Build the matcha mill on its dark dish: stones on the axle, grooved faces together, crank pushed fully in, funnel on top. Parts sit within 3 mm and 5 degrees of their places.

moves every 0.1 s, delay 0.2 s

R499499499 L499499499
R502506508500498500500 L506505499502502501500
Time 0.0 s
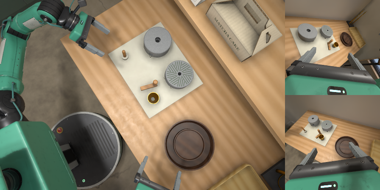C583 R516683216533567566591495459110e517701107 L463696328575558468491461408110e355728356

R508517521501494500500 L518513498504506502500
R514527532502492500500 L528520497506510503500
R516531538502490500500 L534524497508511504500
R515532539503490500500 L535525497509512504500
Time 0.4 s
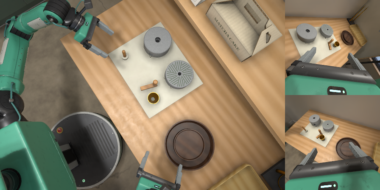C583 R519690224528567569594495466110e518706111 L470701328570562465485465407110e362729356

R514532540503490500500 L535525496509512503500
R514531539503489500500 L535526496508512503500
R515532540502489500500 L536526497508513503500
R516532540502490501500 L536525497509513503500
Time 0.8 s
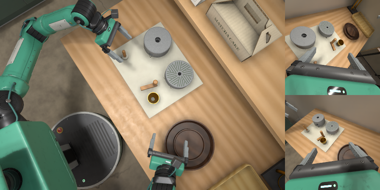C583 R527704241517565574598496481110e520717121 L485713327560570462470476408110e380732355

R516532540503490501500 L535525497509513503500
R515531539503490500500 L534525497508512502500
R515532539502489500500 L535525497508512502500
R515531540502489501500 L535526498509513503500
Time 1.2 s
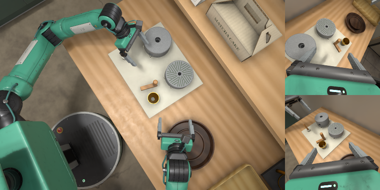C583 R534718258504563578600498496110e521726133 L501724326549578460453485413110e396732352

R516532540503490501500 L536526498509513503500
R516531539503490501500 L536525498508513502500
R516530538502490500500 L535524498508513502500
R515531539502490500500 L534524499508513502500
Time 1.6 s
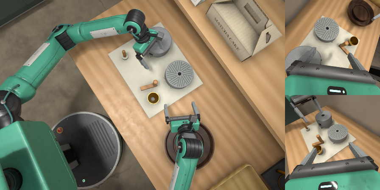C583 R541732276491560579599499512110e520733148 L517735325537584461437493423110e413730347

R516531539502490501500 L534524499508513502500
R514526534502491501500 L529521499507511501500
R511519526502494501500 L522515499506508500500
R506511515501497500500 L512508499504504500500
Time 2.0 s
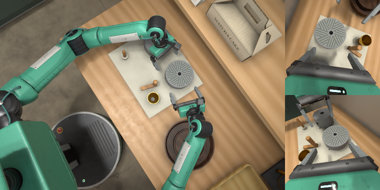C583 R548746292478558578596500527110e518735167 L532746324527589464423498436110e428726339

R501503506
hold
R499498499500500500500 L499499499500500500500
hold
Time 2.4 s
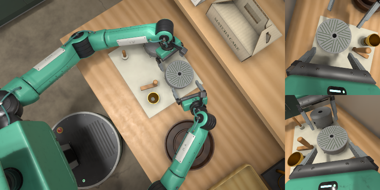C583 R550749296475557578595500530110e517735173 L535748324526591467421500439110e431725337

hold
R499506500 L499506499e502506495
R498518502 L499518499
R497526505 L501524497
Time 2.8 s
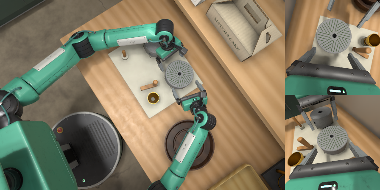C583 R550750296475557578595500530110e517735173 L535749324526591466421500439110e431726337

R497524507 L504522495
R496515509 L505514492
R494506510501500499500 L505505490
R494500508 L504500491
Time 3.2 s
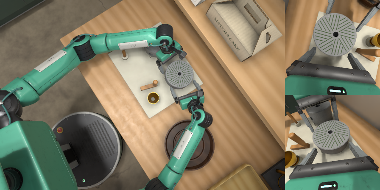C583 R549760299475557578595500530110e514738176 L537759322525591466421500439110e432729334

R494499509 L504499489
R493499510 L504499489
hold
hold
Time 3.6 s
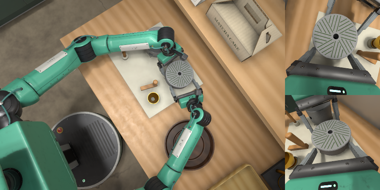C583 R549760300476558578595500530110e514738177 L537759322525591468421500438110e432729334

R493488509 L503488489
R494477505 L504477486
R496463494 L505464475
R496457478 L506458459
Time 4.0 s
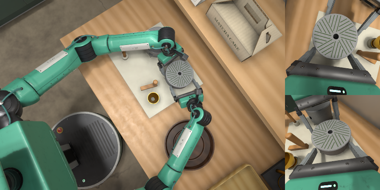C583 R549758300475559577595501530110e515737176 L538757322524592469422500438110e433728334

R498467464503499500500 L508467445
R500483456 L510482438e519504480
R501494454 L511492435e520509476
R501495454 L511494436
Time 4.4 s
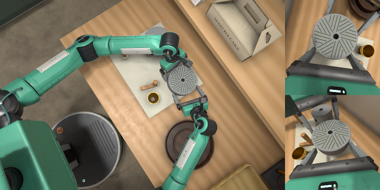C583 R551748284476559577596500529110e519735161 L540747306524592469422500437110e438726330

R500494454 L510493436
R499494454 L509492435
R499495454 L509493435
R500495454 L509493435
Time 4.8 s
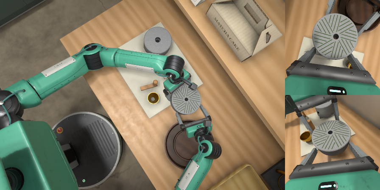C583 R555749261477559577596500529110e517737141 L543748283524592470422500437110e444728322

R500495454 L510493436e521503467
R500496455 L509493436e520504465
R499496455 L509494436
R499497455 L509494436
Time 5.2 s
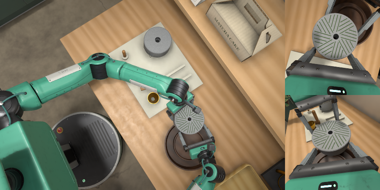C583 R558749238477559578596500529110e513736123 L546749260524592470422500437110e452729310

R499497458 L508494439
R498500463 L507496444
R496507478 L505503459
R494512495 L503508476
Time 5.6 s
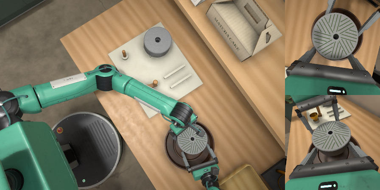C583 R561751216477559578596500529110e508734108 L549750238524592470422499437110e458728298

R492508507 L501504488
hold
L500491490
hold
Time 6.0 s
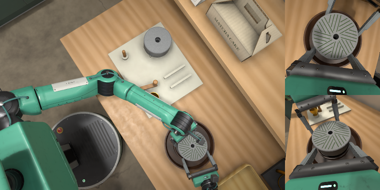C583 R561755213477559578596500529110e506735106 L550755235524592470422499438110e458730295

hold
R492495509
hold
R491498509503498501500 L500494489497502497500
R491503508504498502500 L499499489498502497500
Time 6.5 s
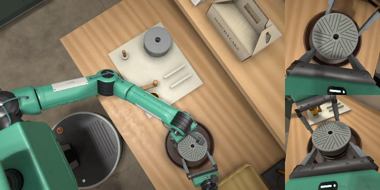C583 R561755212477559578596500528110e506735106 L550755235524592470422500438110e458730295

R491507508 L500502489
R492506509 L500503490498502497500
R492505509 L500502490
R492504509 L500502490
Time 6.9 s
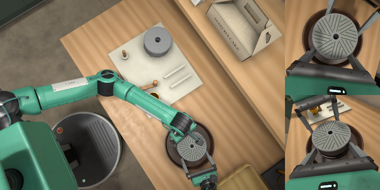C583 R561759212477558578596500528110e505736106 L550758234523593471422500438110e458731295

R492501509 L501499490
hold
hold
R495501506 L500499493e500505494
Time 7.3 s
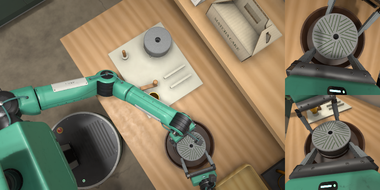C583 R561761212476557579596500529110e504737106 L550760234524592470422500438110e457732295

R497501503e500507508 L499498497
R500500497501498500500 L497497502
R503496490 L493494508498502499497
R506483484 L485483518498500499500
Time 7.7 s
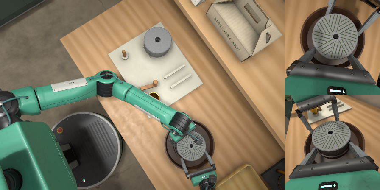C583 R561761212476556580596500529110e504739107 L550760234525592469422501438110e457733295

R506472483499499500500 L479472526498497498494
R503471488498499499500 L473471533497494497500
R501477492 L469476538496492496494e473512536
R500487496 L468479540495491496500e469514535
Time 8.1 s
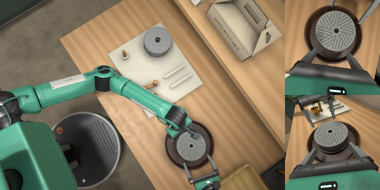C583 R563754206475556579595500530110e505734104 L543752242528590467423501436101e451734307

L468480540495491496493e467512534
L467480542496491496500e465510534
L466482542496490495493
L466483542496490495500
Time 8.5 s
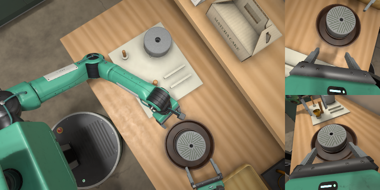C583 R564750204475557578595500531110e505733103 L530743260538586466432501427088e436740323

L466484543496490494493
L467485543496490494500
L467486542496491495493
L466487543497491495500e454505521
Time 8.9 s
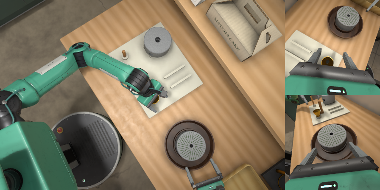C583 R564750204475557578595500531110e505733103 L516736278550580468444502417074e418743336

L466489544497490494493
L466492544496490494500
L466495544496490494494
L466500545497489494500
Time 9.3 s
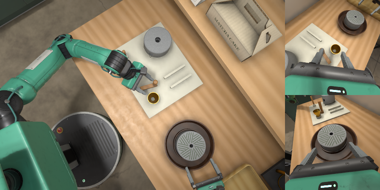C583 R564750204475557578595500531110e505733103 L502732297561574472457501410060e396745345

L465505544498490494500
L466509543498490494500e435499502
L467513542498490494500
L468518541498491494500
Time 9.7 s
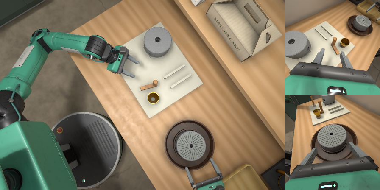C583 R564750204475557578595500531110e505733103 L488732316571566478470501404054e368744349

L469520539499491494500
L474518533500492495500
R499499500 L481514523500495497500
L490508512499497498500
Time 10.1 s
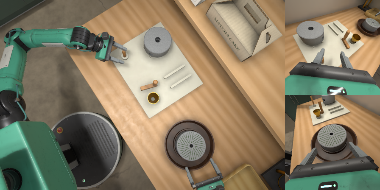C583 R564750204475557578595500531110e505733103 L475740333579559487484500401054e342740347

hold
hold
hold
hold
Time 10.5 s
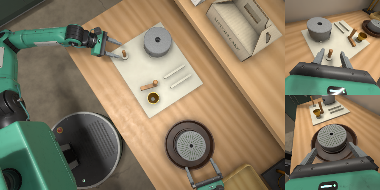C583 R564750204475557578595500531110e505733103 L472743338581557489487500401054e338740345

hold
R499498499 L498499499
R498498499
hold
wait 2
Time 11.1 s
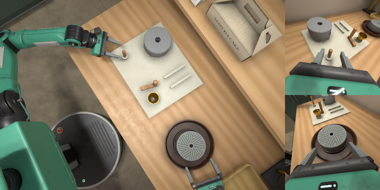C583 R563749204475557578595500531110e505733103 L472743338581557489487500401054e338739345

L508512500501500500500
L516524501501500500486
L518525501
L515518500
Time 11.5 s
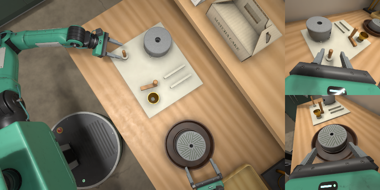C583 R563749204475557578595500531110e505733103 L475748338581557490487500401044e341743344

L509509499
L502502499
hold
L498499499500500501460
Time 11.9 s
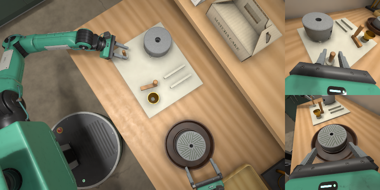C583 R564749204475557578595500531110e505733103 L480753338581557490487500401040e345747343

hold
hold
hold
hold
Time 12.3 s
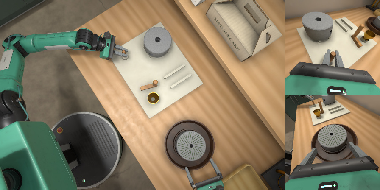C583 R564749204475557578595500531110e505733103 L480753338581558490487500401015e345747343

hold
L499486500
L501474498500501499500
L508471487500502500500
L517476474500503500500
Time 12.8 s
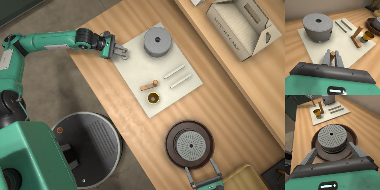C583 R563749204475557578595500531110e505733103 L480748337581558489487500401015e347745345

L524480464500504500500
L528483458500505499500
L529485457500505499500
L529487456500505500500
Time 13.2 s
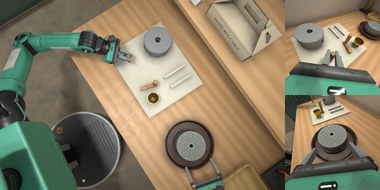C583 R564749204475557578595500531110e505733103 L489739324580558485481500402015e362749345

L529488456500505500500
L529490455500505500500
L529492455500505500500
L529493456500505499500
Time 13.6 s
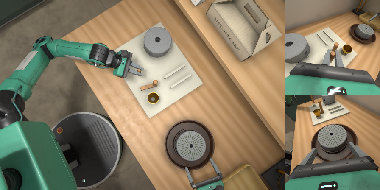C583 R564749204475557578595500531110e505733103 L502735304579558479474500403015e384753341

L529493456500505499500
L528494457500505500500e546504478
L529494456500505500500
L529494455500505500500
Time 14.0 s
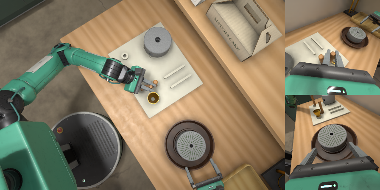C583 R564749204475557578595500531110e505733103 L515732285577558474467501405015e405755333

L529494456500505499500
L528495456499505499500
L528496457499505500500
L528496457500505500500
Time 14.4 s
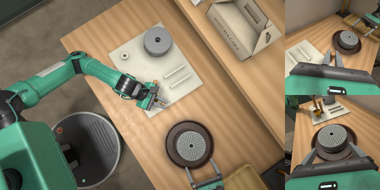C583 R564749204475557578595500531110e505733103 L528731266575558468460500408015e422754323

L529498456500505499500
L528500456500505499500
L528501457500505500500e529494468
L528503458500505500500
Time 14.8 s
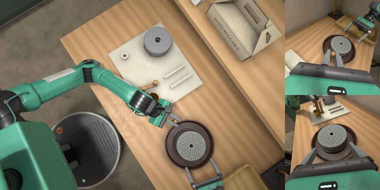C583 R564749204475557578595500531110e505733103 L541730247572558462453500412015e437751311

L528504458500505499500
L527505461500504499500
L522508472499503499500
L515510484
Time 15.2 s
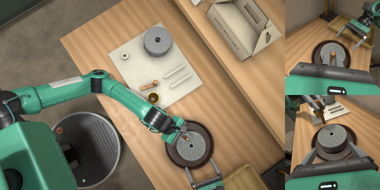C583 R564749204475557578595500531110e505733103 L553733228569558457447501415015e448747297

L507507494
hold
hold
hold
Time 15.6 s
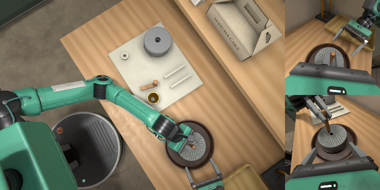C583 R564749204475557578595500531110e505733103 L558736224569557456446500416015e450747293

hold
hold
hold
L498498502
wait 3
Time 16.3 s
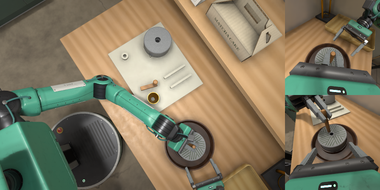C583 R564749204475557578595500531110e505733103 L557735224569557456446500416015e449747293

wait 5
L504501497
L509503495
L507505496501500500500
L502507499
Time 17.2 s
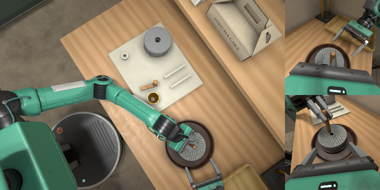C583 R564749204475557578595500531110e505733103 L560736223569557456446500416015e450746292

L499509500
L498510501
hold
hold
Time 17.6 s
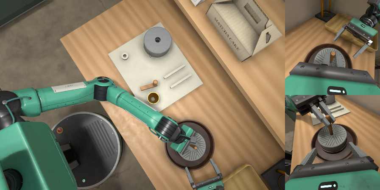C583 R564749204475557578595500531110e505733103 L560740222569558456446501416015e450747291

L499499500
hold
L498500500
L498507500
L498515501
L499517501
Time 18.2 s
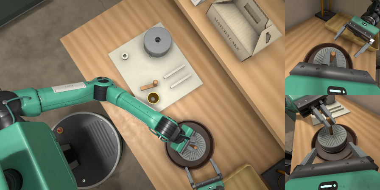C583 R564749204475557578595500531110e505733103 L560741222569558456446501416015e449748291

L499513501
L498511500
L498509500500500500527
hold
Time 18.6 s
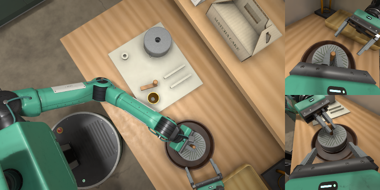C583 R564749204475557578595500531110e505733103 L560748222569558456446501416015e447751291

L499501501
hold
hold
hold
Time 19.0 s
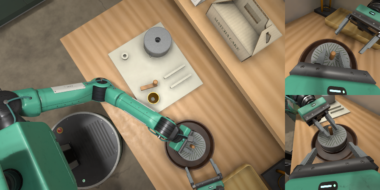C583 R564749204475557578595500531110e505733103 L560751222569558456446501416042e447751291

R504489502500497500500 L491489505
R509479505499494500500 L484478509500500500540e496500508
R513473507499492500500 L480471514499500500540
R513472507500491500500 L480471515499500500540
R511477505500493500500 L484476512500501500532
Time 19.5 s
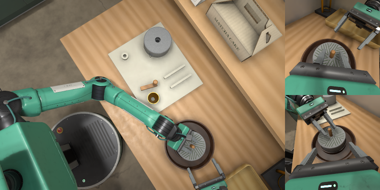C583 R566744205470557576593500536110e510730110 L556745225569558456446501416067e445751294

R507484503500495499500 L489482508
R503492501 L494491504
R500496501
hold
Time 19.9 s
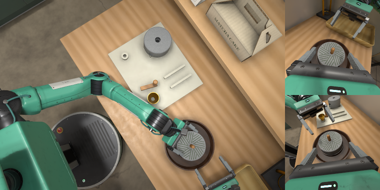C583 R571736207463557573589500545110e515727117 L551736230569558456445500416110e445750299

hold
hold
hold
R498499501
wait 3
B501501503
B503503512
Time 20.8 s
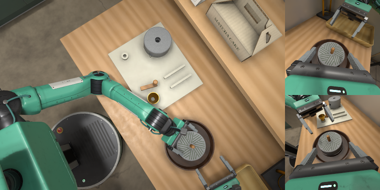C583 R571736207463557573589500545110e515727117 L551736230568558456445500416110e445750299

B506507525
L499499503 B509510538
B512513549
B515516560
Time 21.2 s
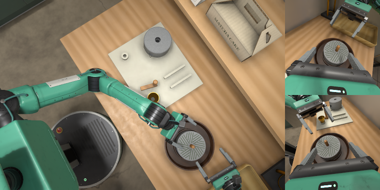C583 R571736223459557571586500551110e521727129 L549736244571558460451500413110e439750306

B517519567
B517520573
B518521576
B518521577
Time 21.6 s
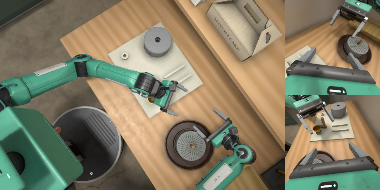C583 R566736269446557561575500566110e535727167 L540736286578558475469500405110e419750325

B518521575
B516519571
B515517563
B513515554
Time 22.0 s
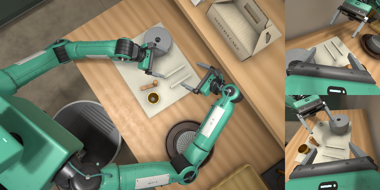C583 R548736319433557548558500581110e541727212 L519736329581558492491500400110e393750341

B511512545
B508508532
B505505519
hold
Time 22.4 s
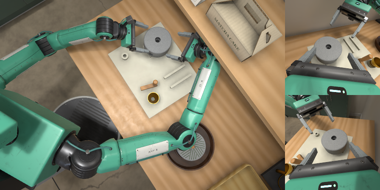C583 R532736347428558538546500589110e539727240 L502736353582558504504500400110e376750347

hold
hold
hold
hold
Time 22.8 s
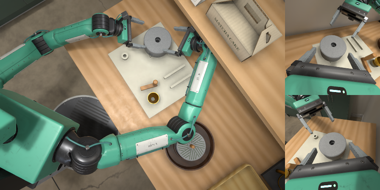C583 R531736348427557537546500589110e539727242 L501736354581558505505500400110e374750348

hold
hold
R499512498 L500512498
R500527497 L502526497
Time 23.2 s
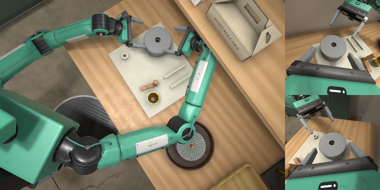C583 R530736349427557537546500589110e539727243 L501736355581558505506500400110e374750348

R500537497 L504537497
R500538497 L504538497
R496533498500499500500 L506532498
R492524501 L508524499500499499500
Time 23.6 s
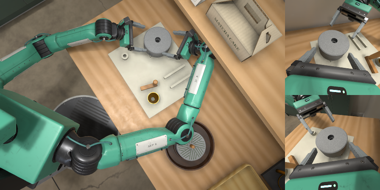C583 R531750348427557537546500589110e537732240 L503750354581558505505500400110e372755344

R490512502 L509511499
R489503502 L509503497
R489499502 L508498498
R486499502500499500500 L510499498
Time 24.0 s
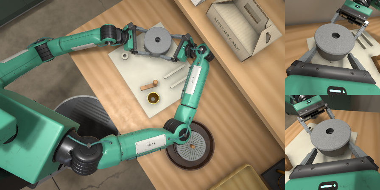C583 R529757348427557537545500589110e536734240 L506757354582558505506500400110e374757341

hold
hold
R486492503 L510491498
R486484503 L510483498
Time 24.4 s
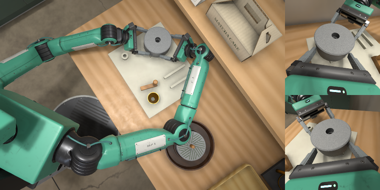C583 R529757348428559537546500589110e536734240 L506757354581558505506500400110e374757342

R485474502 L510473497
R483466500 L507464495
R480463498503499502500 L505459495501503496500
R478465498503502502500 L504460496501506495500
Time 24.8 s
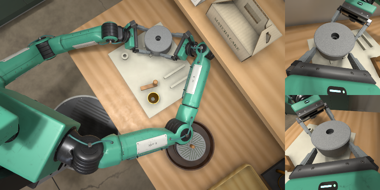C583 R529751349429560537547501588110e538732240 L506752354579560505507500400110e376754344

R478471499502505502500 L504466498500510495500
R477476498502508503500 L505471499500513495500e508485507
R477478498503510503500 L505473499500514495500e509486506
R476477497503510502500 L504472497500514495500
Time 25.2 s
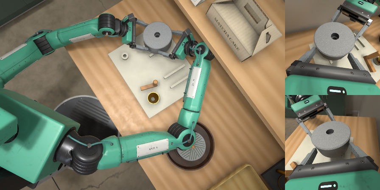C583 R526741347435560546558501581110e540729233 L504742356579561495494500400110e376747349

R476477497503509502500 L504472496500514495500
R476477498503509502500 L504472495500514495500
R476478499503509502500 L505472495499514495500
R477478499503509501500 L505472494499514495500
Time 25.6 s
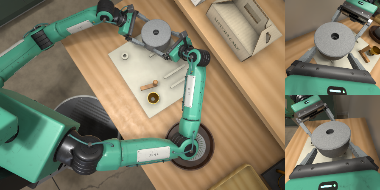C583 R523734345445560559574501568110e542726223 L503735358577561479474500403110e377741353

R477478500503509501500 L505472493499514495500
R476479500503509501500 L504473492499514495500
R477482501504509501500 L504477492498514495500
R477486501504510500500 L504482491498514495500
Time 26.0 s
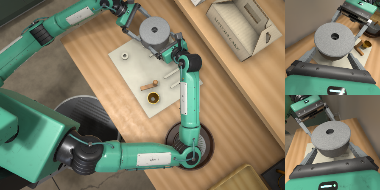C583 R519728344458560568585501552110e543722217 L501728360571561464455500410110e380734355

R478490502504509500500 L505486490498514496500
R480491503504508500500 L505487489498513496500
R482492503504505501500 L505488488498510496500
R484492504504502501500 L505489487498507496500
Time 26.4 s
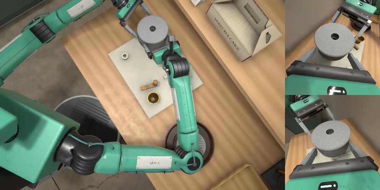C583 R515726343472560575594500535110e544719213 L500726361563560451439500420110e384728356

R486492505504500500500 L506489487
hold
L507489486498502497500
hold
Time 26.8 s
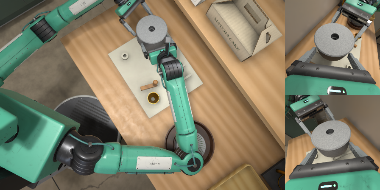C583 R513726343476560576596500530110e544719212 L500726362561560448435500424110e386726356

hold
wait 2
B500500499
B499499497
B498498494
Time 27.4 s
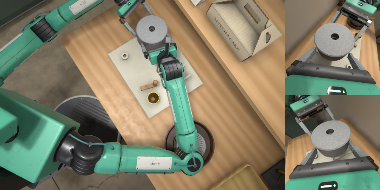C583 R513726342476560577596501529110e544719212 L500726362560560448435500424110e386726356

L506489485 B498497491
B497497489
B497497487
B496496485
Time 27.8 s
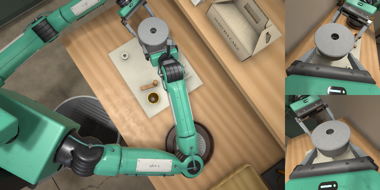C583 R516726339478560577596501527110e544719207 L503726358559560447433500425110e389726354

B496496484
B496496484
B496495483
B496495483
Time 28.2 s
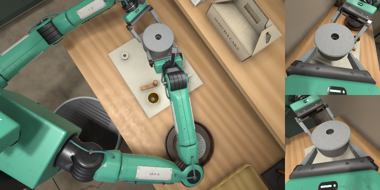C583 R521726331481560578597501523110e543719197 L509726351557560444430499428110e396726352

B496496484
B496496485
B496496486
B497497487
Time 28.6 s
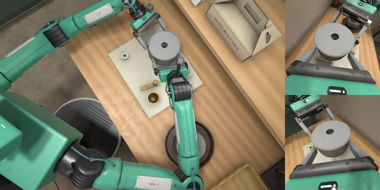C583 R527726321485560579598501518110e542719187 L516726342554560441427499432110e402726349

B498497489
B498498491
B498498495
B499499497
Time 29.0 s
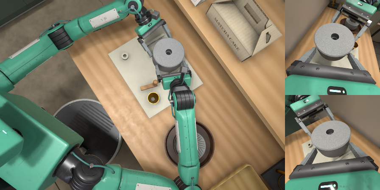C583 R531726314488560579599501515110e541719181 L521726335552560439424499435110e407726346

hold
B500500497
B499499495
B498498492
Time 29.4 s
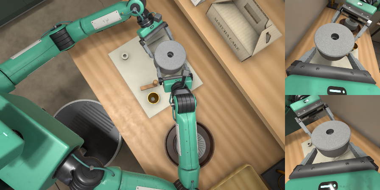C583 R531726313489560579599501514110e541719179 L521726334551560439424499435110e408726346

B497497490
B497496488
B496496486
B496496484
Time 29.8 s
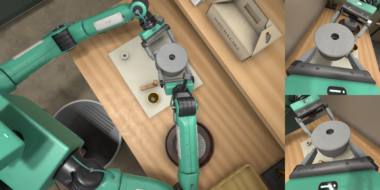C583 R534726308491560580599501511110e540719173 L524726329550560438422499437110e412726344

B496496483
B496495483
B496495484
B496496484
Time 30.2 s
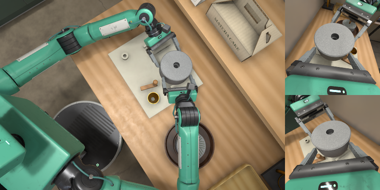C583 R538726298494560580600501507110e537719163 L530726320547560435419499441110e418726340

B496496484
B496496485
B497496487
B497497490
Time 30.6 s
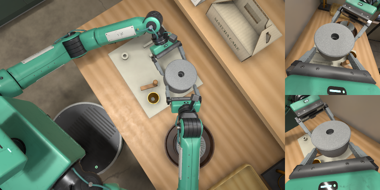C583 R542726288498560580600501502110e535719154 L535726311544560433417499445110e424726336

B498498492
B499499495
B500500497
hold
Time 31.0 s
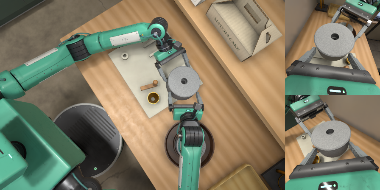C583 R544726282501560580600501499110e533719149 L537726304542560432415499447110e427726333

B499499497
B498498495
B498498492
B497497489
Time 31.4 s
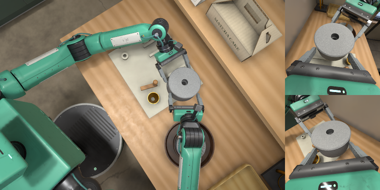C583 R545726281501560580600501498110e533719147 L538726304541560432415499448110e428726333

B497496487
B496496486
B496496484
B496496483
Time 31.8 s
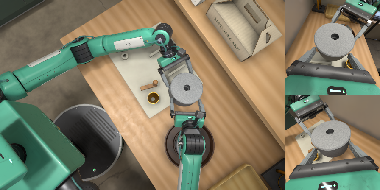C583 R547726273504560580600501495110e530719140 L541726296539560430413499451110e432726329

B496496483
B496495484
B496495484
B496496485
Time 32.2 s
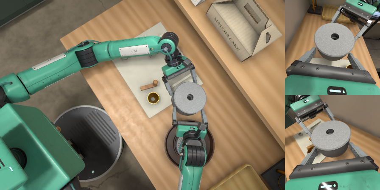C583 R549726263508560580599501490110e526719130 L545726286535560429411499455110e438726324

B496497486
B497497488
B498497490
B498498492
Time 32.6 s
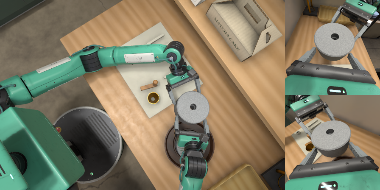C583 R551726253511560579599501485110e522719122 L548726277532560427409499459110e442726320

B499499495
hold
B500499499
B499499497
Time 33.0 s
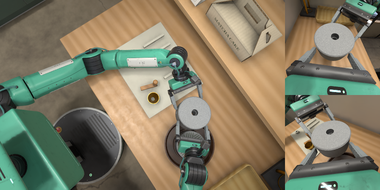C583 R552726249513560579599501483110e521719119 L549726272531560426408499461110e444726318

B498498494
B498498491
B497497488
B497496486
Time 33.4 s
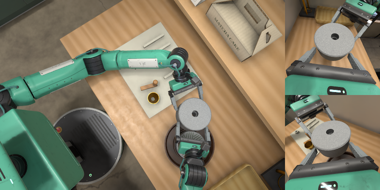C583 R553726247514560579598501482110e519719116 L550726270530560426407499462110e446726316

B496496486
B496496485
B496496483
B496495483
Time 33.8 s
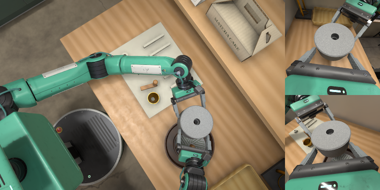C583 R554726238517560578598501478110e515719108 L552726261527560425406499466110e450726311

B496495483
B496496484
B496496485
B496496487
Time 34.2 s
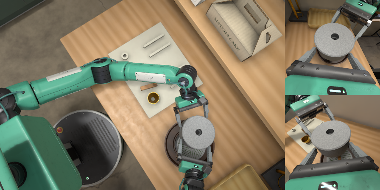C583 R555726226521560577596501473110e510719099 L554726250523560424404499471110e455726305

B497497489
B498498491
B499498493
B499499496
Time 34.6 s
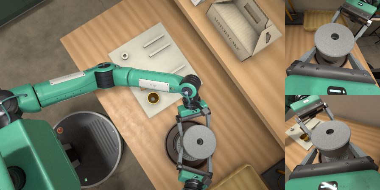C583 R555726218524560577595501470110e505719093 L555726242520560423403499474110e458726301

B499500498
B499499497
B499499495
hold
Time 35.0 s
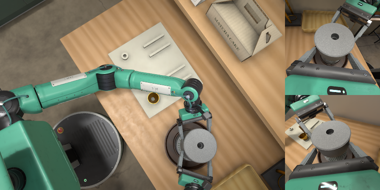C583 R555726216525560576595501469110e504719092 L555726239519560423403499476110e459726300

hold
hold
hold
hold
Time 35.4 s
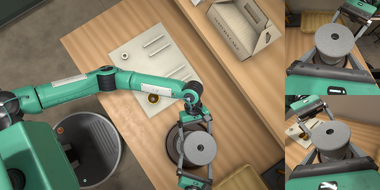C583 R555726214525560576595501468110e503719091 L556726237518560422403499476110e459726299

hold
R492505509507496497500 L495500482499501497500
R491517508509496495500 L493510481502501495500
R491519508508497496500 L494513481502502496500
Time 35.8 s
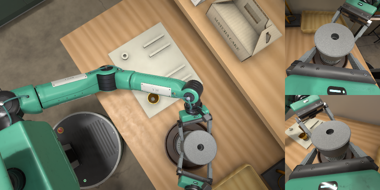C583 R555726214526559576595500468110e502719090 L556727238519561423403500476110e459727300

R492512509507497497500 L495508483499502497500
R493510511 L496508484
R494512511 L496511485
R494511512 L497510485
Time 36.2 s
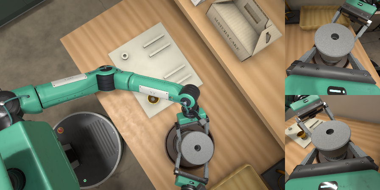C583 R554736213527553580595500468110e498721086 L554735236521565427403504476110e457731300

R494509512 L497508485
R494506511 L497505485
R494503511 L497502485
R494499512 L497499485
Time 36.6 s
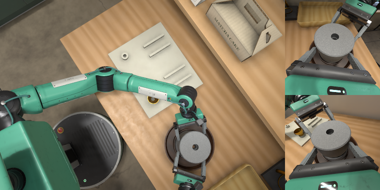C583 R554745213527554580595500468110e496724086 L554743237521565427403504476110e455734300

R495499512502497498500
hold
hold
R496499508 L498499490
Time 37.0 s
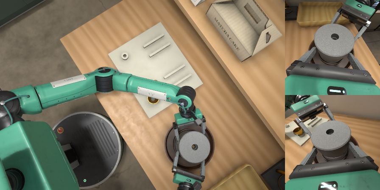C583 R554745213527552581595500468110e496724086 L554744236522563426403505476110e455735300

R497499504 L498499495
R497498498 L498497502
R497496493500496499500 L497496509
R500494491499493499500 L495495510500497500500
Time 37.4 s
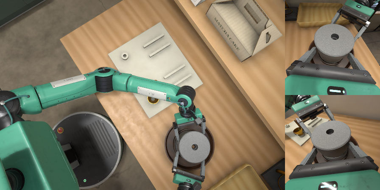C583 R554745213527551582595499469110e496724085 L554744237521562425403505477110e455735300

R503495494498489500500 L493495506499493500500e492510506
R506497497498486501500 L493497500499490501500
R508498499497483501500 L493500497499488501500
R508499501497482500500 L493500495499487501500
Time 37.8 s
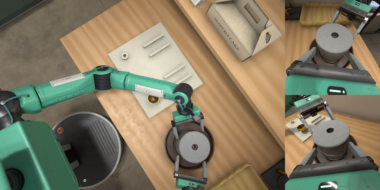C583 R555744210515553584599499483110e497723085 L552743239527562426405504468110e452738303

R507499502498483500500 L492501495498486501500
R507499502498483500500 L493500495497486500500
R507499502497483500500 L494500495497487499500
R508499503498482500500 L494500495497487499500
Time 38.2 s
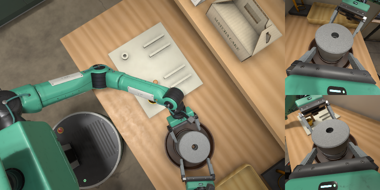C583 R559744210493556583600500509110e502728094 L550743237541560432414502450110e446745306

R507499504499483500500 L494500495497488500500
R505499504500486500500 L495501496498490500500
R503499504500489500500 L497500496499493500500
R499499507500494500500 L501499493499496500500
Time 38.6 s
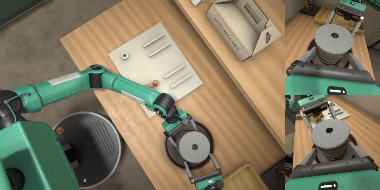C583 R562744211473557577594500533110e510731106 L548744235553558438424500435110e442750306

R494499510 L505498491
R494499508 L505499492
R495498507 L504499492500501499500
R493498507501504500500 L504499493500504499500
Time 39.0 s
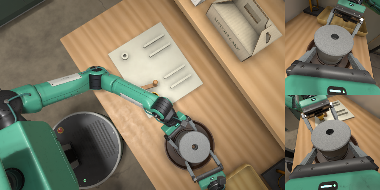C583 R562745213468558575592500539110e511731110 L549744233555558440427500432110e442750305

R492499507501508500500 L505499494500509499500
R490499507501513500500 L506499495500513499500
R489499507501516500500 L506499495499516499500
R488499507501517500500 L507499495499518499500
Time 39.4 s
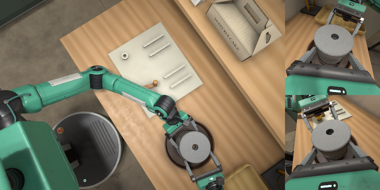C583 R561744213477558578596500528110e509730105 L550744234548558435420500440110e444747305

R488499508501517500500 L507499494499518499500
R489499509502517500500 L506499494499518499500
R489499509502517499500 L506499493499517499500
R491499509502514499500 L504499492499515499500
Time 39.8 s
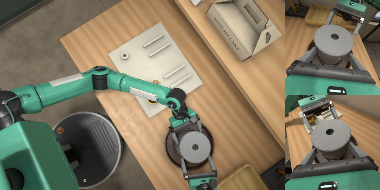C583 R558744212497559581600500503110e503728095 L553744236530558424407499462110e451741302

R492499510502510499500 L503499491499511499500
R494499510502505499500 L501499491499506499500
hold
hold
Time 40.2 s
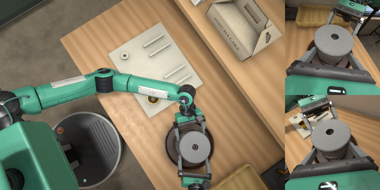C583 R556744212510558581599500487110e501725090 L555744236518558421403499477110e455735299

R497499507 L499499494
R498499504 L499499497
R499497498 L498498504
R499496492 L497495512500501499497
R501494488500495500500 L492485522500502499500e499495509
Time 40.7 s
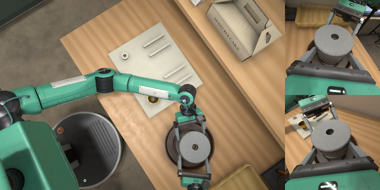C583 R557744212510558581599500488110e500725090 L555744237518557420403500478110e455735299

R503492489500490500500 L487476529501503500489e497492514
R507495494500485500500 L480479538503505501500
R508499499500482500500 L475488544505507501490
R509501503501480500500 L473493547505508501500
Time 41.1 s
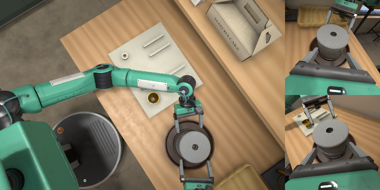C583 R558742208499558582600500501110e501725091 L550737249515559421402500482096e453732306

R509502504501480500500 L472493547505509500490
R508502504500480500500 L471492546505509500500
R508501504499481499500 L471493546505508500489
R507501503500485499500 L472496547505508500500
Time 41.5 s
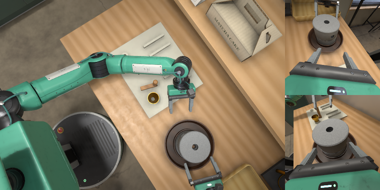C583 R563744209475557579595500530110e508730103 L539734269505565425400501494076e448729318

R504501503500489500500 L472501547506508501493
R501500501 L472506546506508501500e484487524
L473512544505508500500e482485526
L474520543505508500500e480484526
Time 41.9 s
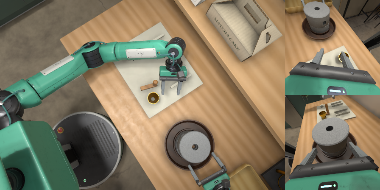C583 R565744210462557573589500546110e513730113 L528735289497571430400500505058e441725329

L476524540504507500500e482491520
L481522532503505500500
R499499500500499500500 L486517522503504499500
R499499500 L492509511
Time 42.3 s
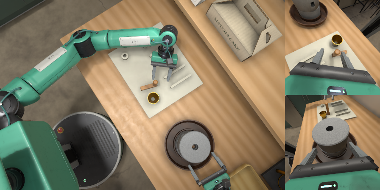C583 R565744210462557573589500546110e513730112 L519744305490575435401500515058e432722338

hold
hold
hold
hold
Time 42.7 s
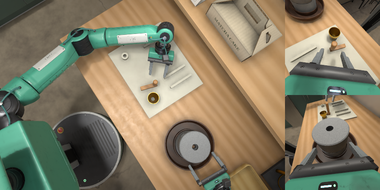C583 R565744210462557573588500547110e514730113 L517746308489576436401500517058e431722339

hold
L499499499
hold
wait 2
L497513494
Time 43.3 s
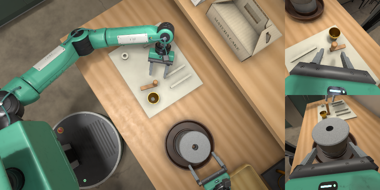C583 R565744210462557573588500547110e514730113 L517746308489576436401500517058e431722339

L495527487500499501496
L493531483
L494526483500499500492
L495519482
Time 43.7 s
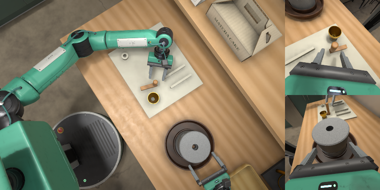C583 R565745210462557573588500547110e514730113 L516755303489576436401499516054e429727339

L496511484
L497505490
hold
hold
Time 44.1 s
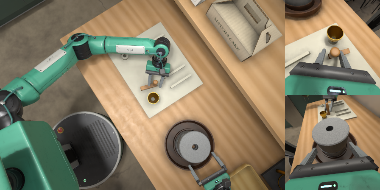C583 R565744210462557573588500547110e514730113 L514762297490576436401499516046e427732338

L499499501500500500460
L499499500500500500460
L499499500500500500460
L499499500500500500477
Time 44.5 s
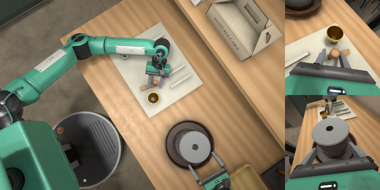C583 R565744210462557573588500547110e514730113 L514762297490576436401499516023e427732338

hold
hold
L499486500
L499472499
L501459496500495500500
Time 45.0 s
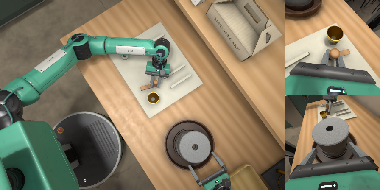C583 R565745210462557573588500547110e514730113 L514760297489576436401499515022e428731338

L502454492500490500500
L504457488500486500500
L505465484500484500500
L506477485499483500500
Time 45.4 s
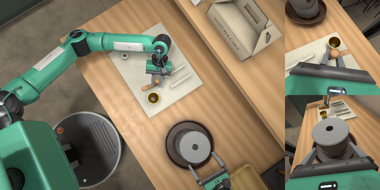C583 R565744210462557573588500547110e514730113 L516742294498577436400499503022e428725340

L505488488499483500500
L505493490500482500500
L505493490500481500500
L505495489500481500500
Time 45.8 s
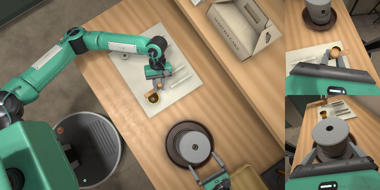C583 R565745210462557573588500547110e514730113 L519736288514577438403499477022e425725342

L505496487500481499500
L505496487500482499500
L505496487500482500500e499505498
L505497488500481500500
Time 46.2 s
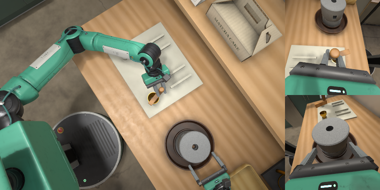C583 R565744210462557573588500547110e514730113 L521734283532577444413500451022e422726344

L505497488500481500500
L504496488500481500500
L504495488500482500500
L504496488500482500500
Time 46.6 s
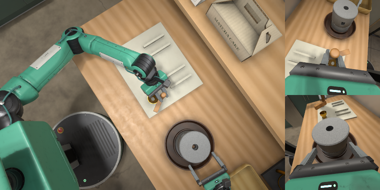C583 R565744210462557573588500547110e514730113 L524733277546577455430500428022e423727343

L504497488500481500500
L504496488500481500500
L504496489500481500500
L504496489500481500500
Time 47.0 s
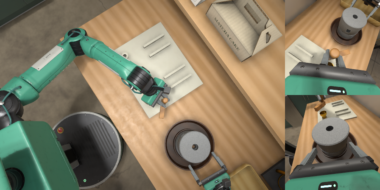C583 R565745210462557573588500547110e514730113 L526732272557577470453500412022e427727340

L503496489500482500500
L503497489500482500500
L502498490500481500500
L502500490500481500500
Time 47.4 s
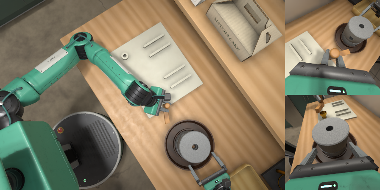C583 R565745210462557573588500547110e514730113 L528731267563576486478500402022e434726335

R498498501 L502503490500481500500
R496499505499501499500 L502509489500481500500
R493499510 L502515487500482500500
R493499510 L503518487500482500500
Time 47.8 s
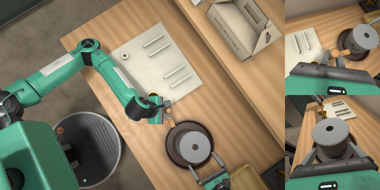C583 R565744211462557573589500546110e514730113 L530733263564576504507499400022e441727327

R495499507 L504518488500484500500e516501480
L508513487500491500500e515489488
L510508486e514484492
L506503491e509488495
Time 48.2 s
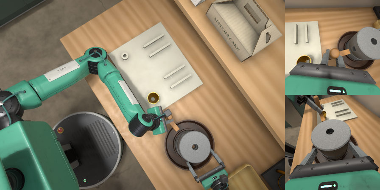C583 R563745213462558572589500546110e514731114 L533740257562576518528499404022e448728319

L501500497500500500500e503496498
hold
hold
hold
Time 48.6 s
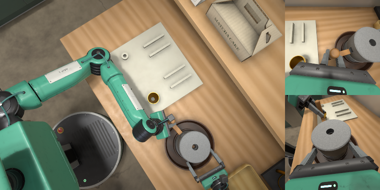C583 R563745213462558572589500546110e514731114 L534741254562577518528500404022e450725318

hold
hold
L498498501
hold
L499499501
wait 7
L501498498500499499500
L504497496500499498500
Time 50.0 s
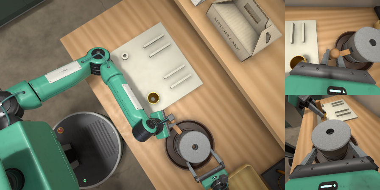C583 R563745213462558572589500546110e514731114 L534741254562577518528500404022e450725318

R498499502 L506497495500499498500
L505498495
R498499503 L505499493
R497499503 L505499493
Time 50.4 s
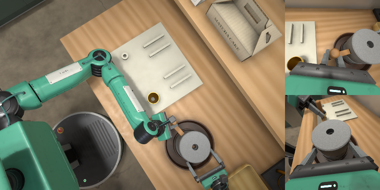C583 R563745213462558572589500546110e514731114 L537741252563575519530499405022e451724316

R497499504 L504499494
hold
R497499504
L501500497
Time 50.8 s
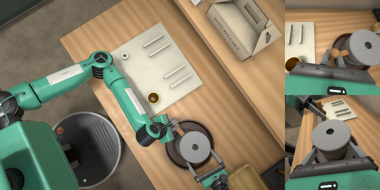C583 R563745213463558572589500546110e514730114 L538740251562575520530500405022e453723314

L501500497499501499516
hold
hold
hold
L495499500
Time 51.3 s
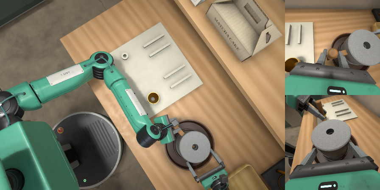C583 R563745213462558572589500546110e514731114 L539741250563575519530500404038e453724313

L478498496e498490509
L463498493499501500500e496481517
L469500499500507498500e489481526
L484504507500514497462e482491528
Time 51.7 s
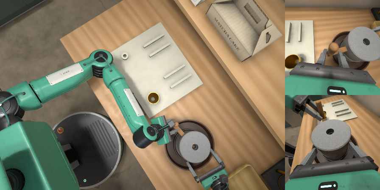C583 R563745213462558572589500546110e514731114 L531740248563575518529499404038e452720317

L494506512500518496500e477499528
L498507513499519495500e473504528
L499506513499520495500
L498506513500519495500
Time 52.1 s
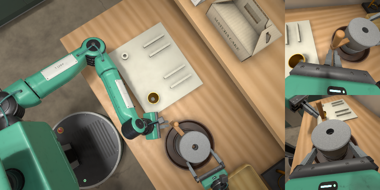C583 R563745213462558572589500546110e514730114 L528743252570571503506498400000e443718330

L498506513500519495500
L499507512500519495500
L502507508500515496500
L505506502500510497500
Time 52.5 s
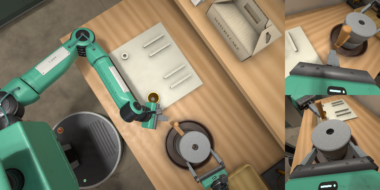C583 R563745213463558572589500546110e514730114 L528746257573566483477499403000e431719340

R497499503 L506503496
L506500493
R496499503 L507498491
R495499504 L507498491e511498493
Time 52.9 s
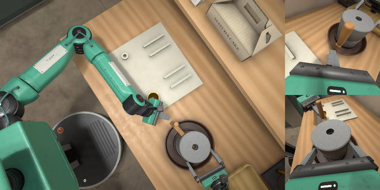C583 R563745213462558572589500546110e514730114 L530748256572565476468500405000e431720340

L507499490
R495499505 L508498488
L510498487499501499500
L510498487
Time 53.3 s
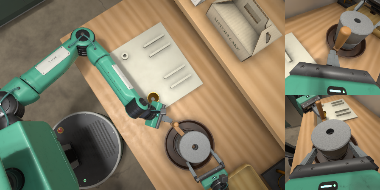C583 R563745213463558572589500546110e514730114 L533748253572565477469500405000e435719337

R494499507 L508499488
R492499508 L507499489
L505499491
R491499509 L503499493
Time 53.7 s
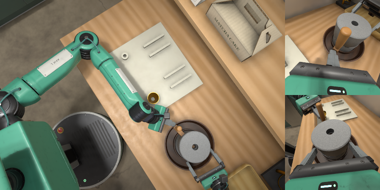C583 R563745213463559572589500546110e514730113 L537748249572565476468500405000e438720334

hold
hold
hold
hold
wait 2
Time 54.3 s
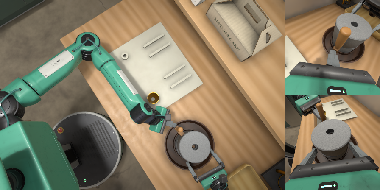C583 R563744213464559572589500545110e514730113 L537748249572565477469501405000e439720333

hold
R494499506 L501498496
R496499503 L499498498
R499499499 L497499502
R502498493501500501500 L492499507499501500511
R503492487501506500500 L483497517e484494516
R503486484500512500500 L475494526500501501540
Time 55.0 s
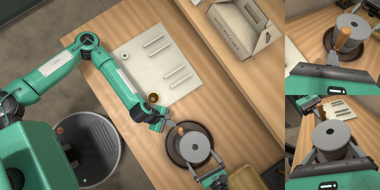C583 R563744212463558573589500546110e513730113 L536748250572564475468500405001e437720335

R503481482500516500500 L469496533501501502531
R504480481500517500500 L466500536501502502540
R504480480500517500500 L466502537501502503530
R504480481500517500500 L467502537501503503528e460486525
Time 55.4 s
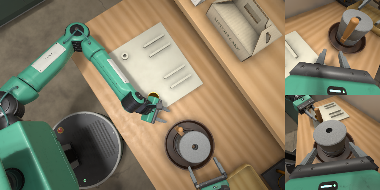C583 R565738205479558579597500526110e508726101 L524747263571566475466500406062e424717346

R503484484500514500500 L467501536501503503500
R501488489500509499500 L468501534501502503500
R500494495500505500500 L474501528500502502500
R500498499500502500500 L481501521500501502500
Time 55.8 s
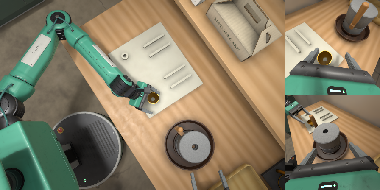C583 R567731198496558582600500506110e503721091 L511748278567570473463500407090e406712356

R499499500 L490501511
hold
hold
hold
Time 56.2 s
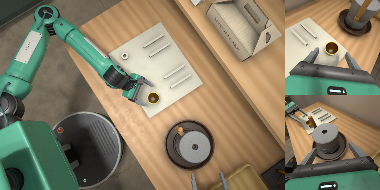C583 R567731197497558582600500504110e502720090 L506748284565571473462500408090e399710359

L506509498
L512519496501501500497
L516523495e517511492
L516521495500500499492e516510492
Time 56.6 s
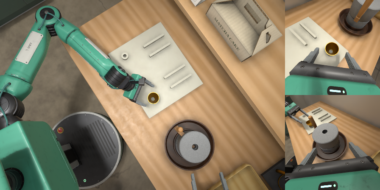C583 R567731197497558582600500504110e502720090 L509752283565571473461500408088e402713357

L513517495
L509512496
L505505498
L501501499
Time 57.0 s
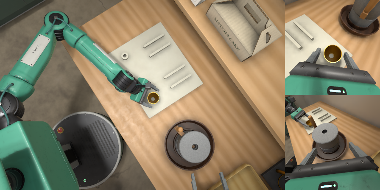C583 R567731197497558582600500504110e502720090 L515760281565571473461500408080e407717355

hold
L498499500500500500464
hold
hold
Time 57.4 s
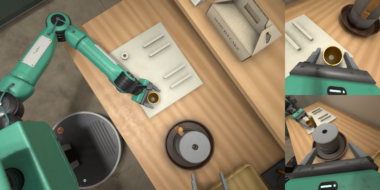C583 R567731197497558582600500504110e502720090 L516761281565571473461500408079e408717354

L499499500
hold
hold
L499486500
L500473499
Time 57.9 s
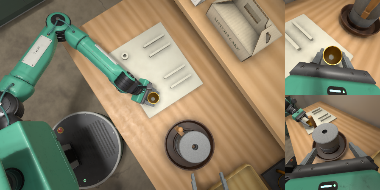C583 R567731197497558582600500504110e502720090 L516761281565571473461500408057e408717354

L504463494500501500500
L508458488500503500500e517479498
L512454483500504500500e523476495
L514453481500504500500e525476493
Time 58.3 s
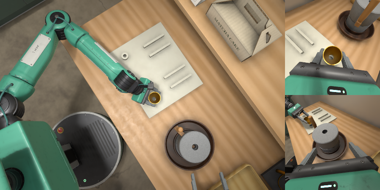C583 R567731197497558582600500504110e502720090 L518746278565571471460500409057e412710354

L515454479500504500500e527478490
L516455477500504499500e529477487
L519457473500505499500
L521461470500507499500
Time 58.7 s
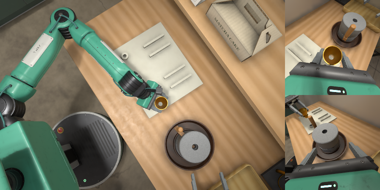C583 R567731197497558582600500504110e502720090 L524727269563571468454500411057e423700350

L523466467500508500500
L524470465500508500500
L526476462500508499500
L527484461500508499500
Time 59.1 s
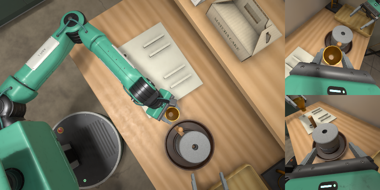C583 R567731197497558582600500504110e502720090 L534713254558571461444500417057e438692340

L527500461500507499500
L525515464499507499500
L521525470499506499500
L516528477500504500500
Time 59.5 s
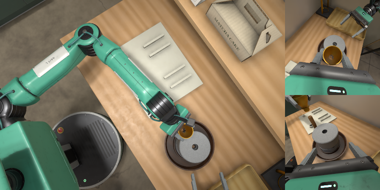C583 R567731197497558582600500504110e502720090 L546712237554571454435500424057e451693326

L510525486500502499500
L505522493
L501512498
L499504500
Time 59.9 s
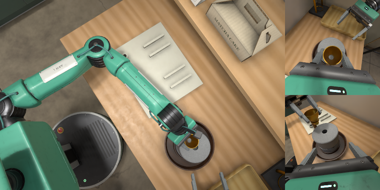C583 R567731197497558582600500504110e502720090 L552723230552570452432500427057e456699319

hold
hold
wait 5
L507500493
L515501485500500501500
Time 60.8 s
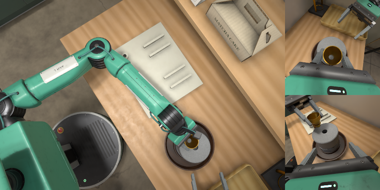C583 R567731197497558582600500504110e502720090 L552724230552571452432500426057e456700319

L517502482
L514502485
L507505492
L501507498
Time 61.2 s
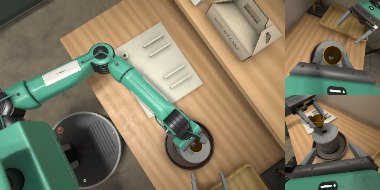C583 R567731197497558582600500504110e502720090 L558726224551571452432500427057e461700310

L498508501
L498508501
L499509500
L499509501
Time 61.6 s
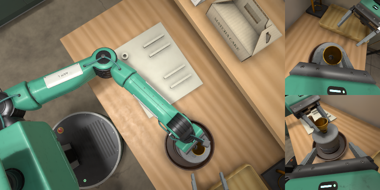C583 R567731197497558582600500504110e502720090 L560729223552571452432500426057e461702309

L498505501
hold
hold
L498500501500500500527
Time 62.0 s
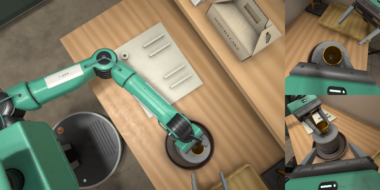C583 R567731197497558582600500504110e502720090 L560732223552571452432500427057e461703309

hold
hold
hold
L493490504
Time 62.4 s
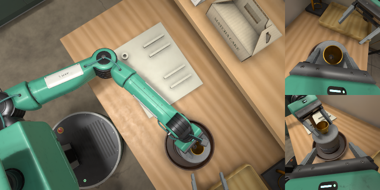C583 R567731197497558582600500504110e502720090 L560732223552571452432500427084e461703310

L484477513
L475466522e487480526
L470462527e482479531
L472466525e483486526
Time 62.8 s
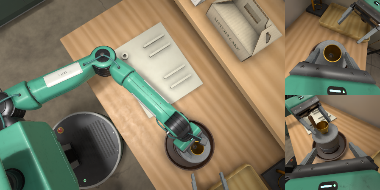C583 R567731197497558582600500504110e502720090 L556727226552571452432500426084e457699317

L477473520e486489520
Re502499502 L484483512e491493512
R499500500 L493493505
hold
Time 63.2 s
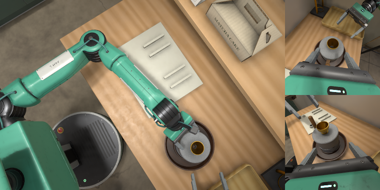C583 R567731197497558582600500504110e502721090 L545714236552571452432500426084e451693326

hold
hold
L498498501
hold
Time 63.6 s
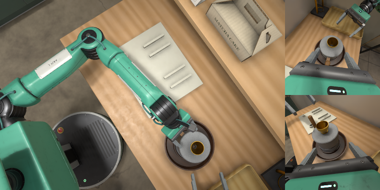C583 R567731197497558582600500504110e502720090 L545713237552571452432500426084e451693326

hold
hold
hold
hold
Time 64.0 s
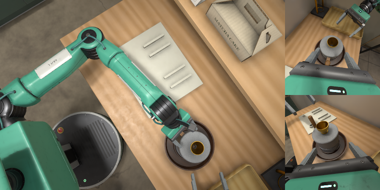C583 R567731197497558582600500504110e502720090 L544713237552571452432500427084e451693327

hold
hold
hold
hold
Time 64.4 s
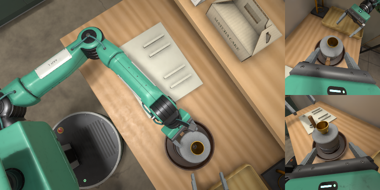C583 R567731197497558582600500504110e502720090 L544713237552571452432500427084e451693327

hold
hold
hold
hold
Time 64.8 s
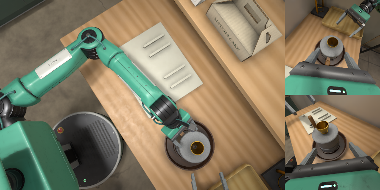C583 R567731197497558582600500504110e502720090 L544713237552571452432500427084e451693327

done
